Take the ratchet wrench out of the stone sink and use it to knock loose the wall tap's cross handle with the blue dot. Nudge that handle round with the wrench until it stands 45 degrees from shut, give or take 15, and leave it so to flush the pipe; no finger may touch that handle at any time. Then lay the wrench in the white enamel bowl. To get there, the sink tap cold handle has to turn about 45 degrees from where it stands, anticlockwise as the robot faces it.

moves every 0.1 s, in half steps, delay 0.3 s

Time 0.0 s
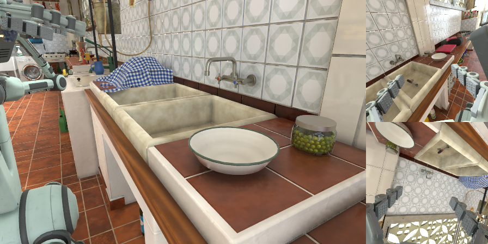C520 R448496365560527575421503562116e419557284 L384490471592519466466497406116e337548540

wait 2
Re514504508
Re524504515
Re524506515
Re521500515
Re523500517
Re524502518
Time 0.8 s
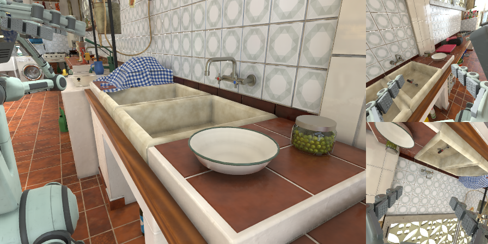C520 R448496365560527575421504562116e422557286 L384490471592519466466497406116e337548540

Re526504519
Re527504520
Re528500523
Re532498528
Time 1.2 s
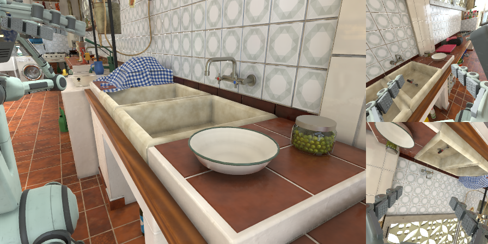C520 R448496365560527575421504562116e428558290 L384490471592519466466497406116e337548540

Re532500528
Re534498532
R504504505498498499460e527502527
R512512521492494494460e509506512
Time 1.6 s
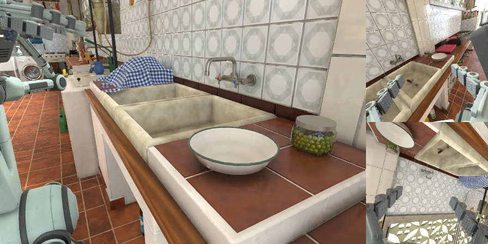C520 R448496365560527575421504562116e435558296 L384490471592519466466497406116e337548540

R519524539483490490460e500508503
R525532551476488485500
R530536557473486483460
R530536557473484483460
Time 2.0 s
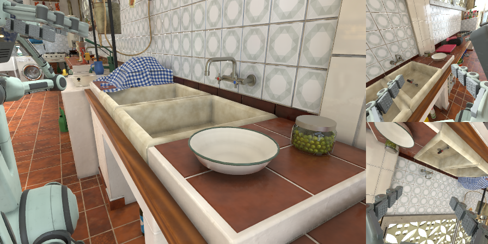C520 R449497367559528576420507560116e438559299 L384490471592519466466497406116e337548540

R529536556473484483470
R529534556473484483500
R527534557474482481500
R529534556474482481500e501476496
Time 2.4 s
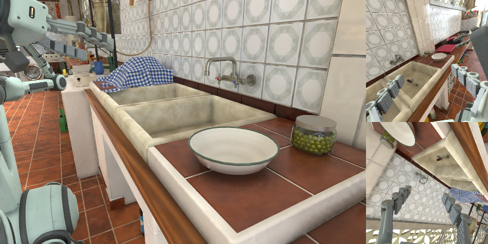C520 R456506380554537575416530546076e438559299 L384490471592519466466497406116e337548540

R529534556473484483500e510472503
R527530555473484483500e521474513
R527530555474482481500e527480525
R527532555476482482500
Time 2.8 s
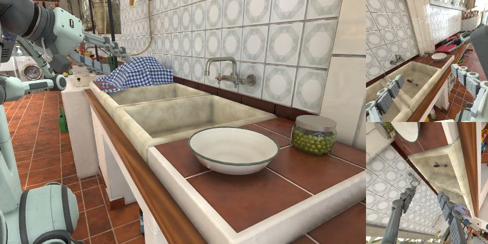C520 R461513391551545573416546529060e437555297 L384490471592520466466497406116e337548540

R527532555475482484500
R528532553473482483500
R527532555474482481500
R525532553476482482500
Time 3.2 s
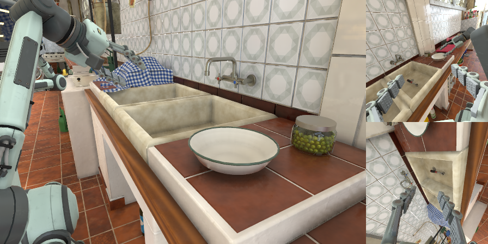C520 R468521405547555569422562504060e446550307 L384490471592520466466497406116e337548540

R525532553475480484500
R527530552475480484500
R527530552475480484500
R525530553475480484500
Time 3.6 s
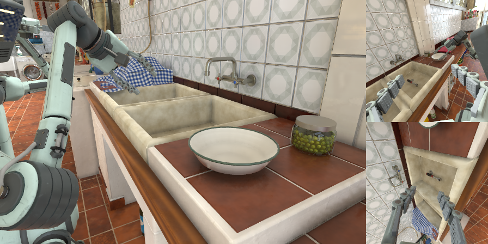C520 R474529417545562564432570480060e454551320 L384490471592520466466497406116e337548540

R525532553475480484500
R524530552475480484500
R522530551475480484500
R522528551476478485500
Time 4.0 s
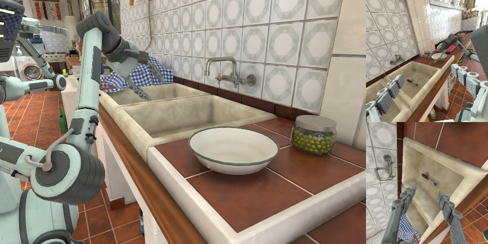C520 R480535428543569558445571456060e459550332 L384490471592520466466497406116e337548540

R522528551477476488500
R521526550477476488500
R517524547477476488500
R517522545477476491500
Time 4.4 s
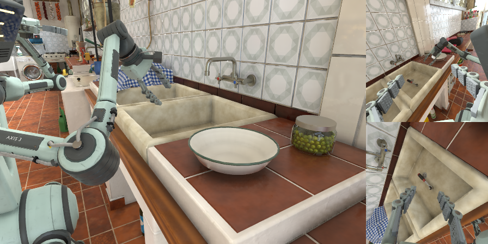C520 R484541438543575551460566437060e462548340 L384490471592520466466497406116e337548540

R515522543477474491500
R514524542477474491500
R514528542477474491500
R515530543479474492500
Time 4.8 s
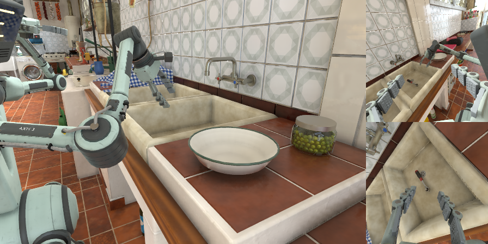C520 R489548450539581543480553418060e464545354 L384490471592520466466497406116e337548540

R516534546479474492500
R515538548478472493500
R515542548478472493500
R516548549479472495500
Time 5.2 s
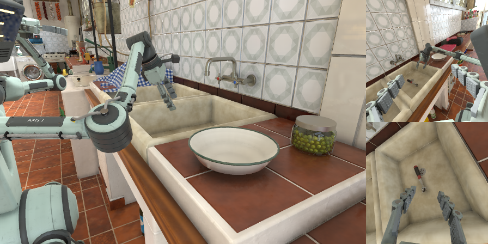C520 R492554460536586536501538408060e464542365 L384490471592520466466497406116e337548540

R518554553479472495500
R519564556479472495500
R517572557479472495500
R517578557481472496500
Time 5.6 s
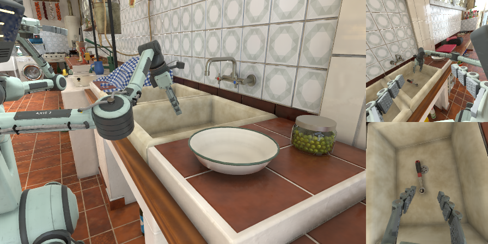C520 R496563469533590529520523405060e462541374 L384490471592520466466497406116e337548540

R517578555485472497500
R514566545487478498500
R510548530491486498500
R504524515
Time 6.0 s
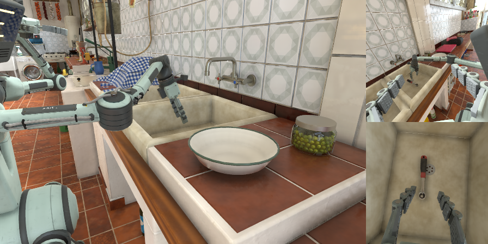C520 R500578482531593521541507409060e458542389 L384490471592520466466497406116e337548540

R502508504501498498500
hold
hold
R498524499500500500486
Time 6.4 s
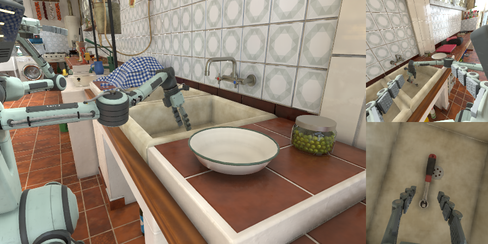C520 R502589488529594517552500414060e454544399 L384490471592520466466497406116e337548540

R498548496500498500500e502534494
R498554496
R500546497
R500540497
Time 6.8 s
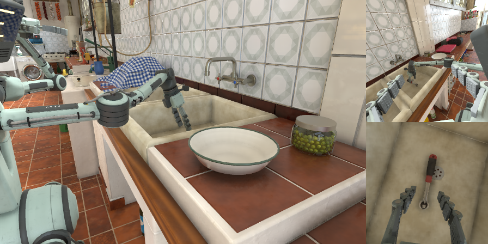C520 R502592488529594518552500415060e454547398 L383490471592519466466497406116e337548540

R498536499
R500520500
R500506500
hold
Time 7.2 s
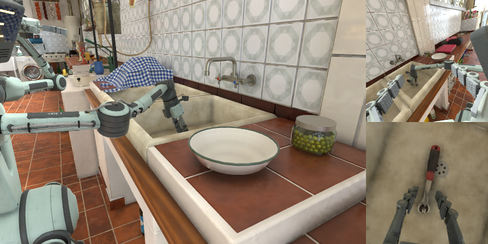C520 R502602488529594518553500415046e454552397 L384490471592519466466497406116e337548540

R500500500500498500466
hold
hold
hold
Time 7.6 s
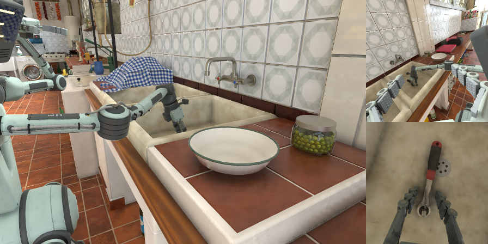C520 R502604488529594518553500415046e454553397 L384490471592519466466497406116e337548540

hold
hold
hold
hold
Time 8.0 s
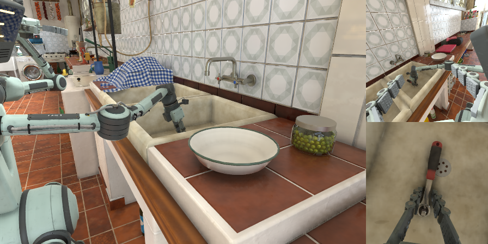C520 R502604488529594518554500416015e454553397 L384490471592519466466497406116e337548540

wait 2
R491498496498510503500
R481496489498522506500
R472494484496528509500
R470494480495530514500
R469496482493528520500
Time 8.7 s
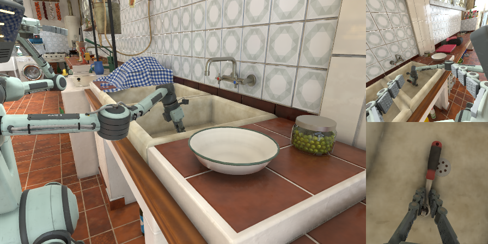C520 R501604487529594517551500414015e454552397 L384490471592519466466497406116e337548540

R470496480492528521500
R471496482492526524500
R473498483494524528500
R474500481496522529500
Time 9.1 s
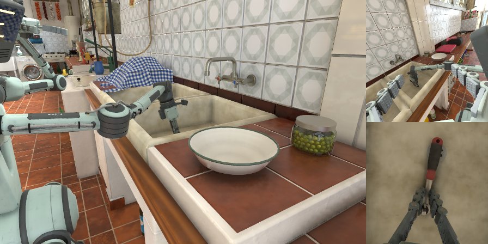C520 R494603483519598506529501404015e453551400 L384490471592519466466497406116e337548540

R473502483496520529500
R474504481496518532500
R476506482498518533500
R477508481498518533500
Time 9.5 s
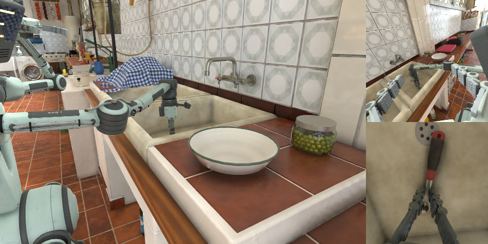C520 R489603479502600501513501401015e452551402 L384490471592519466466497406116e337548540

R477510481498516533500
R476508482501516533500
R479510482502514531500
R483508483500512527500
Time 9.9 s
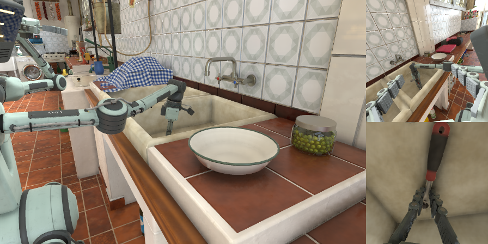C520 R483603476478598501499501400015e451550404 L383490471592519466466497406116e337548540

R485506489500508520500
R492506494500504510500
hold
hold
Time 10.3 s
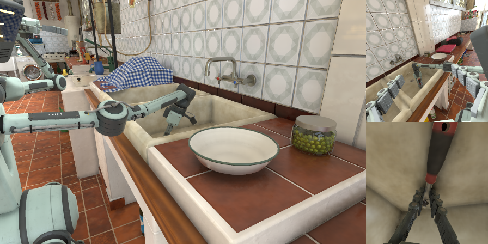C520 R479603472455589506487501401015e450552404 L383490471592519466466497406116e337548540

R500504500497500500492
R500504500497500500493
R498504499500500500493
hold
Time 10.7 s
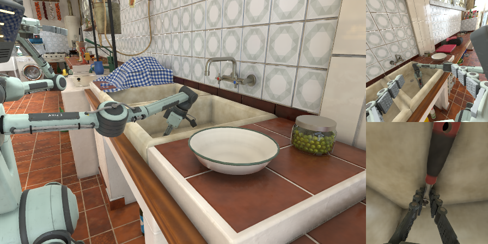C520 R478603472453588507486501401015e450552404 L383490471592519466466497406116e337548540

R501506498
R500504500498500499500
hold
hold
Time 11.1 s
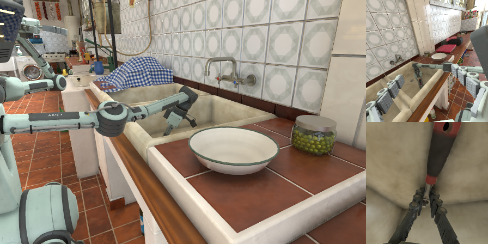C520 R478603471453588507486500401015e450552404 L384490471592519466466497406116e337548540

hold
R506494502505506494500
R511484505512512487500
R517472507519516481500
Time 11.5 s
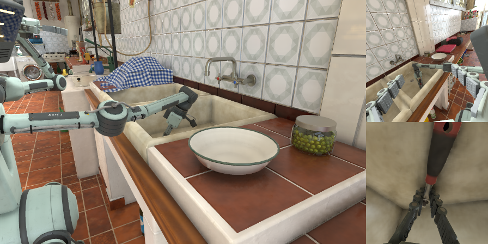C520 R478603471453588507486500401014e450552404 L384490471592519466466497406116e337548540

R520464507521518481500e523528428
R524460505521520481500e519524437
R529456504523520479500
R535452503523520479500
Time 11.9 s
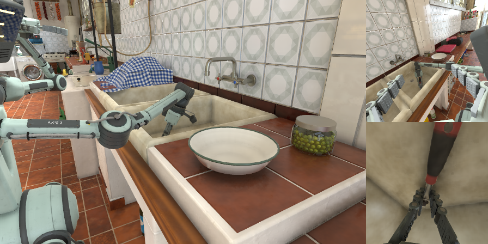C520 R481599473466592522476514404014e456558389 L384490471592519466466497406116e337548540

R540448502523520479500
R552446501521520478500
R561440498521520478500
R571432495521518481500
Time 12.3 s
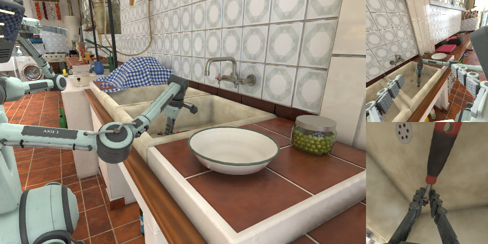C520 R489588474486590541465534413014e459561377 L384490471592519466466497406116e337548540

R579430494521518481500
R585428493521520478500
R583428491522520477500
R583426491522520477500
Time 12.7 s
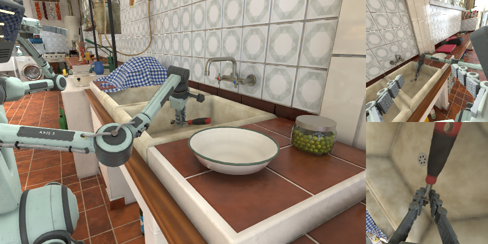C520 R504574473507583555460553425014e461557371 L384490471592519466466497406116e337548540

R584428494521522478500
R584432494521522478500
R584434494522520477500
R582438496522520477500e500498507
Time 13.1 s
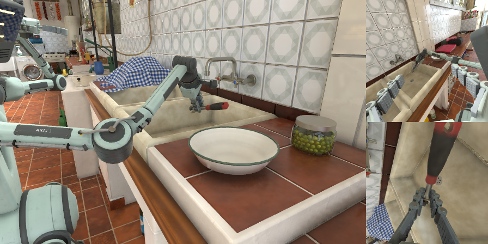C520 R522559471529571565460570441014e462553368 L384490471592519466466497406116e337548540

R577442500521520478500e499496512
R575448503521520478500e499494514
R575452506521520478500
R573458509521520478500
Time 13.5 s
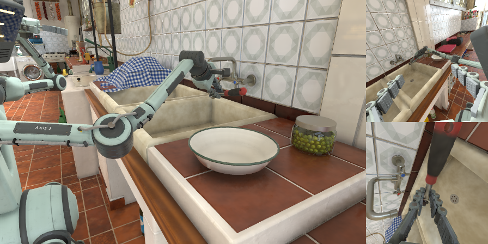C520 R540545470549554569465584459014e463551369 L384490471592519466466497406116e337548540

R570464509519520477500
R557474510517518480500
R541482508513514485500
R520490507
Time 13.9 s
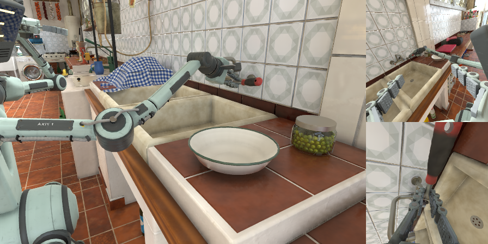C520 R557536472566534567474594477014e462549375 L384490471592520466466497406116e337548540

R505498504502502497500
R499500502
hold
R499500502
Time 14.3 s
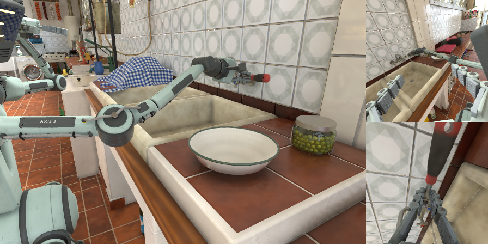C520 R563534473572526564479597485014e461548378 L384490471592520466466497406116e337548540

R495498511
R489496519
R487496525
R488496523
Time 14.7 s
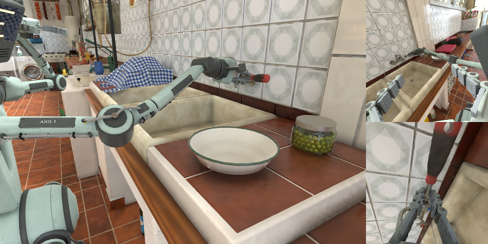C520 R562534474572525564480597485014e461548378 L384490471592520466466497406116e337548540

R488496523
R486496522498498499500
R482494529494496495500
R481492533489496492500
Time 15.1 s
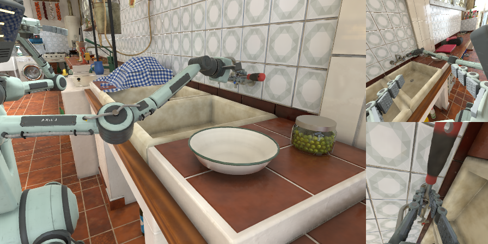C520 R560534478573526564479597485014e461548381 L384490471592520466466497406116e337548540

R483490530481496489486
R483488530473496485500
R482486531470496483500
R480488535472496484500
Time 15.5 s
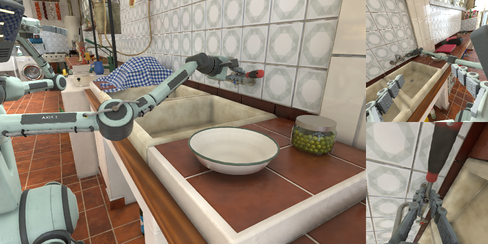C520 R559533480574527561483596478014e460546383 L384490471592520466466497406116e337548540

R480492537472494484500
R482496539473494485500
R481500536478494489500
R485504531486494492500
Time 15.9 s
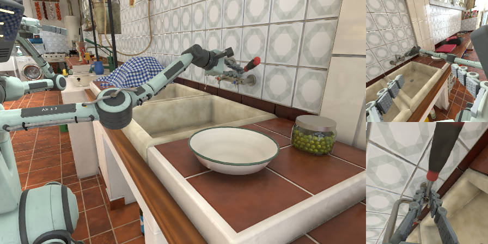C520 R557529483578532553495588454014e459539388 L384490471592520466466497406116e337548540

R488506526494496495500
hold
hold
hold
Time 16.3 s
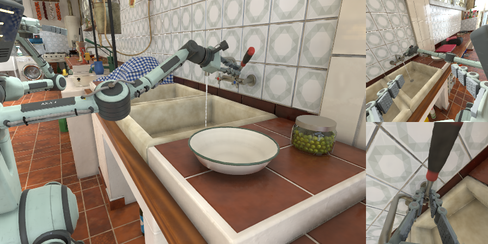C520 R555528485581533549501582443014e457536392 L383490471592520466466497406116e337548540

hold
hold
hold
hold
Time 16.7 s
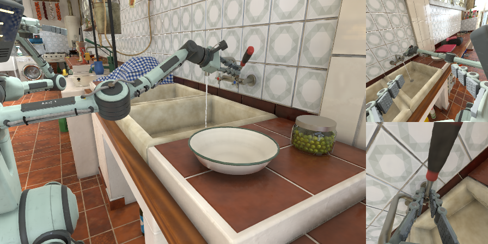C520 R555528485581533549501582442014e457536392 L383490471592520466466497406116e337548540

hold
hold
hold
hold
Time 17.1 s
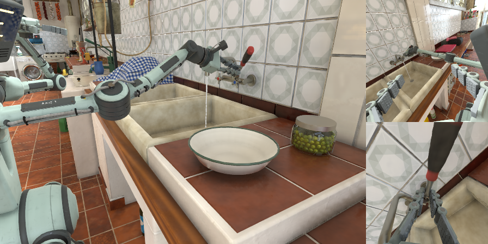C520 R555528485581533549501582443014e457536392 L383490471592520466466497406116e337548540

hold
hold
hold
hold
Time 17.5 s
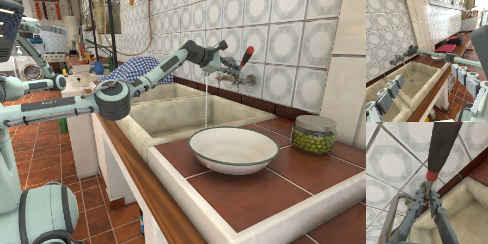C520 R555528485581533549501582443014e457536392 L383490471592519466466497406116e337548540

hold
hold
hold
hold
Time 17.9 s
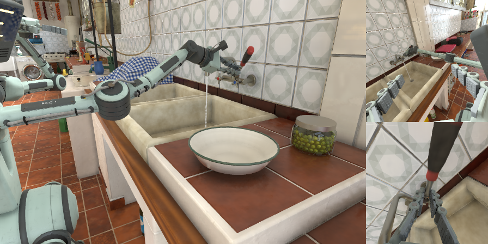C520 R555528485581533549501582443014e457536392 L383490471592519466466497406116e337548540

R490514530
R487518538
R488516536
hold
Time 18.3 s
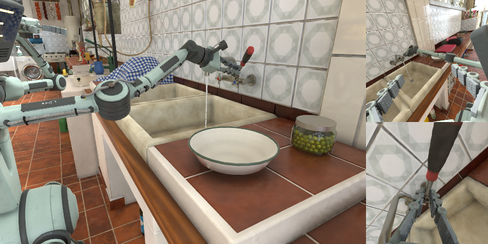C520 R555528486581533549501582443014e457536392 L383490471592519466466497406116e337548540

hold
R493510520502494501500
hold
R494504515
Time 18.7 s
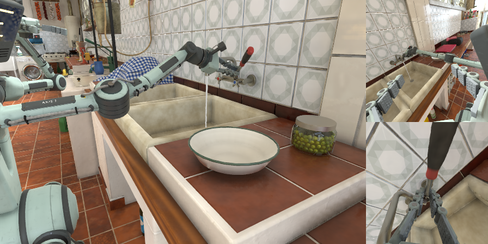C520 R555529488581533549501582442014e456536394 L383490471592519466466497406116e337548540

R496486499504494505500
R497468478507494508500
R495466442509502512500e520508453
R488478419508510516500e523516435
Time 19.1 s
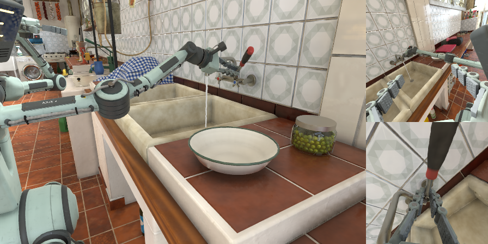C520 R554529488579534551502582443014e457535393 L384490471592520466466497406116e337548540

R478494405509516522500
R472502395509518524500
R472504390510520527500
R470504392510520527500
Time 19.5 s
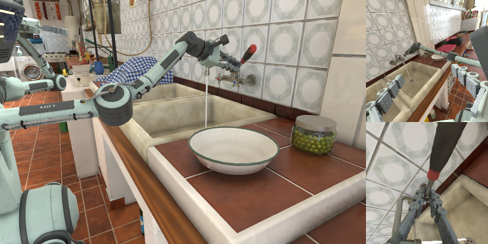C520 R552524475578538550492585448014e460537384 L384490471592519466466497406116e337548540

R469504393509520529500
R472506393510520530500
R474508397510522530500e499512447
R478512405510522530500e497512453
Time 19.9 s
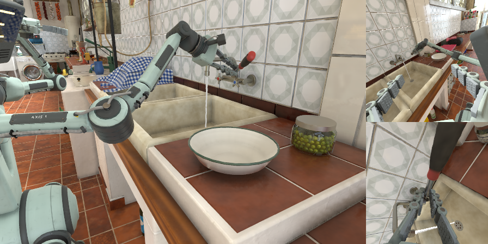C520 R544524449576551541465585460014e464541362 L384490471592519466465497406116e337548540

R481514411510522530500
R483516415510522530500
R485518422510522530500
R488518429510522530500
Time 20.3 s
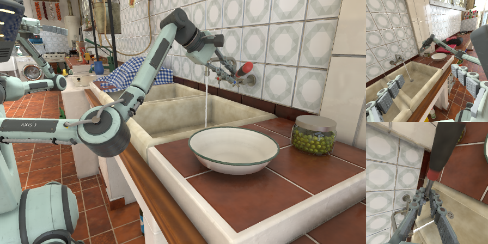C520 R540526431570562536445579473014e464543353 L384490471592519466466497406116e337548540

R490520433510522530500
R490520436510522530500
R492520440510522530500
R494520444512522528500
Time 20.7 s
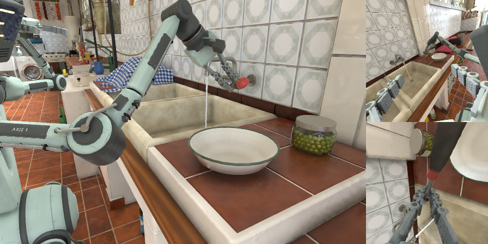C520 R537530415561573531426566490014e463543346 L384490471592519466466497406116e337548540

R493520448510522527500
R494522451509522529500
R495522452510522530500
R497522453512520528500e495490476
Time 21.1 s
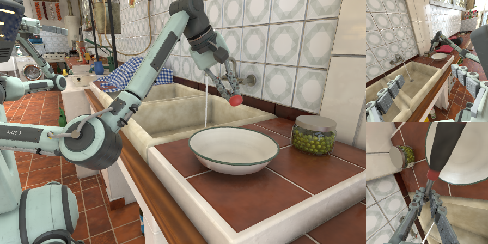C520 R535535400547583529412546510014e462543340 L384490471592519466466497406116e337548540

R498522456510520527500e492480467
R498522456510522527500e494484471
R499522457512522528500e493484475 Le500500500
R499522457511520525500e494490481
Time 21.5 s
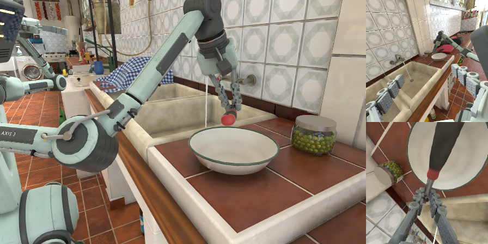C520 R534540390532590530407524528014e461541336 L384490471592520466466497406116e337548540

R499516467509516522500e495494489
R499512477505512514500e498498493
R498504489501506506500
hold
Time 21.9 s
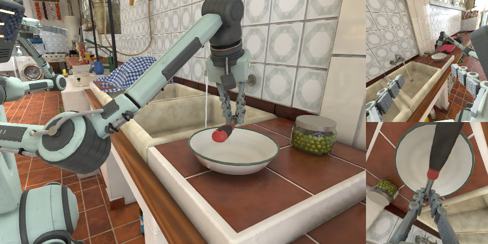C520 R534545382520592533409505542014e460539332 L384490471592520466466497406116e337548540

hold
R500506503491500506500
R502516504482500511500e508472530
R502526507474500515500e508462540
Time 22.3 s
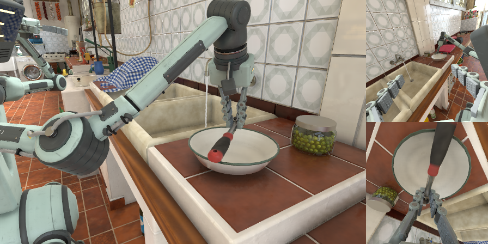C520 R534546380518592534411501545014e459539331 L384490471592519466466497406116e337548540

R501528506469500515500e509462549
R501528506471500513500e508470553
R500528503473500513500
R500528503480500510500
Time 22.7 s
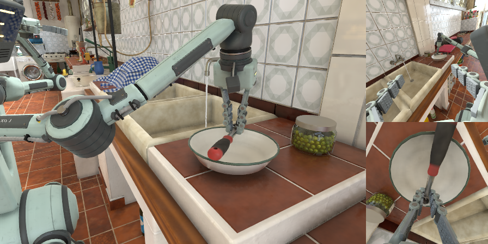C520 R534551381509598520411499545014e461533337 L384490471592519466466497406116e337548540

R500526503486500505500
R500528500493500502500
R500524500
R498514499
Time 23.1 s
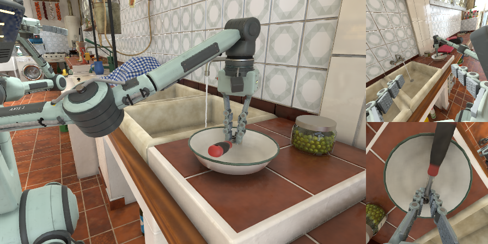C520 R534558382500600501411499545014e463529349 L384490471592519466466497406116e337548540

hold
hold
hold
R500500500
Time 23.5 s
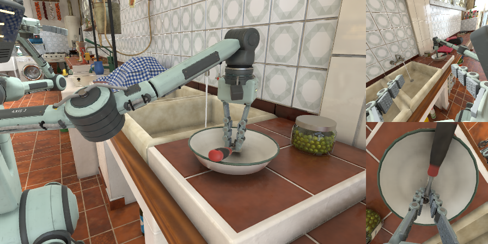C520 R534561382499600500411499545014e463531348 L384490471592519466466497406116e337548540

R500502500500500500532
hold
hold
hold
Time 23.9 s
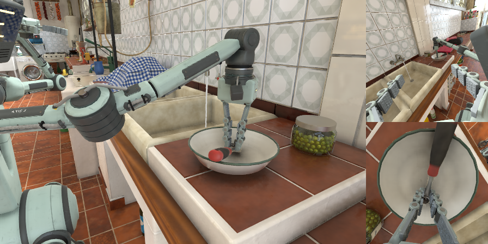C520 R534561382499600500411499545014e463531348 L384490471592519466466497406116e337548540

hold
hold
hold
hold
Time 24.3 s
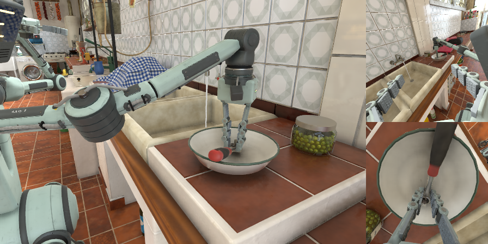C520 R534562382499600500411499545030e463531348 L384490471592519466466497406116e337548540

R500498500
R499480502500500493500
R497452500502500484500e492486464
R490426497503500475500e485470439
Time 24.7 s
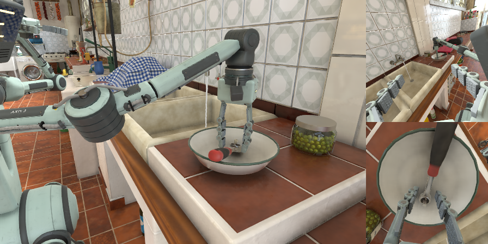C520 R534562382499600500411499545046e463531348 L384490471592519466466497406116e337548540

R481414496505500469540e482470430
R468414496505500466540e477482426
R459418495505500466540e473482425
R449424492505500466540e468482425
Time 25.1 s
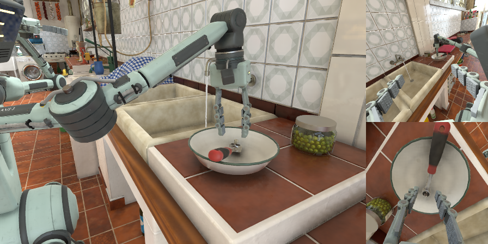C520 R532547382517598502412514545046e460527337 L384490471592519466466497406116e337548540

R440428493505498466540
R445440494505498474540
R459454495504500481540
R478474496501500488500
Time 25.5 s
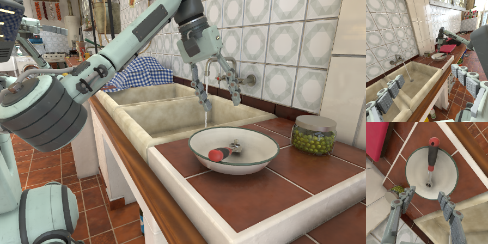C520 R521530380543590505419536546076e453524320 L383490471592519466466497406116e337548540

R491490498
hold
hold
hold
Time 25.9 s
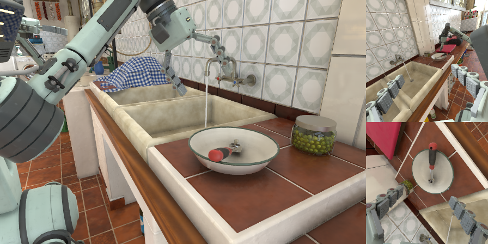C520 R515524379553585507423544546116e451523316 L383490471592519466466497406116e337548540

hold
hold
hold
hold
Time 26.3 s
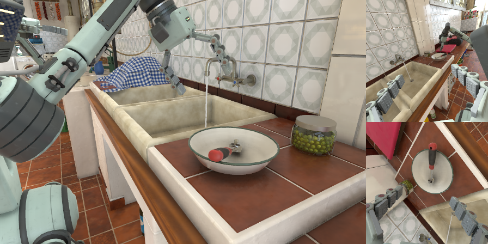C520 R515524380552585507423544546116e451523316 L384490471592519466466497406116e337548540

hold
hold
hold
hold
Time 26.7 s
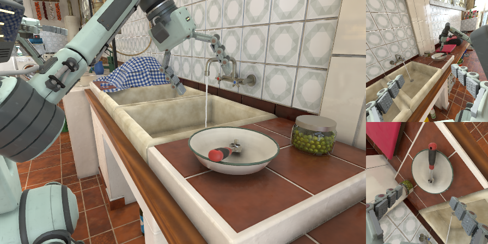C520 R515524380552585507423544546116e451523316 L384490471592519466466497406116e337548540

hold
hold
hold
hold
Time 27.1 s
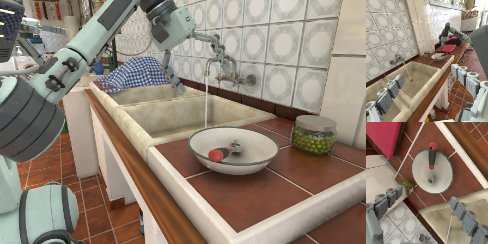C520 R515524380552585507423544546116e451523316 L384490471592519466466497406116e337548540

hold
hold
hold
hold
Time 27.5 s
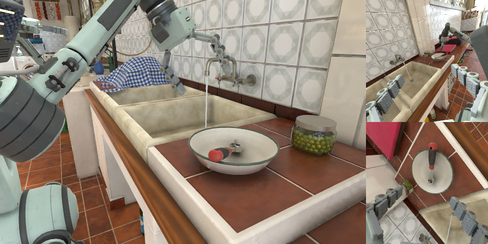C520 R515524380552585507423544546116e451523316 L384490471592519466466497406116e337548540

done
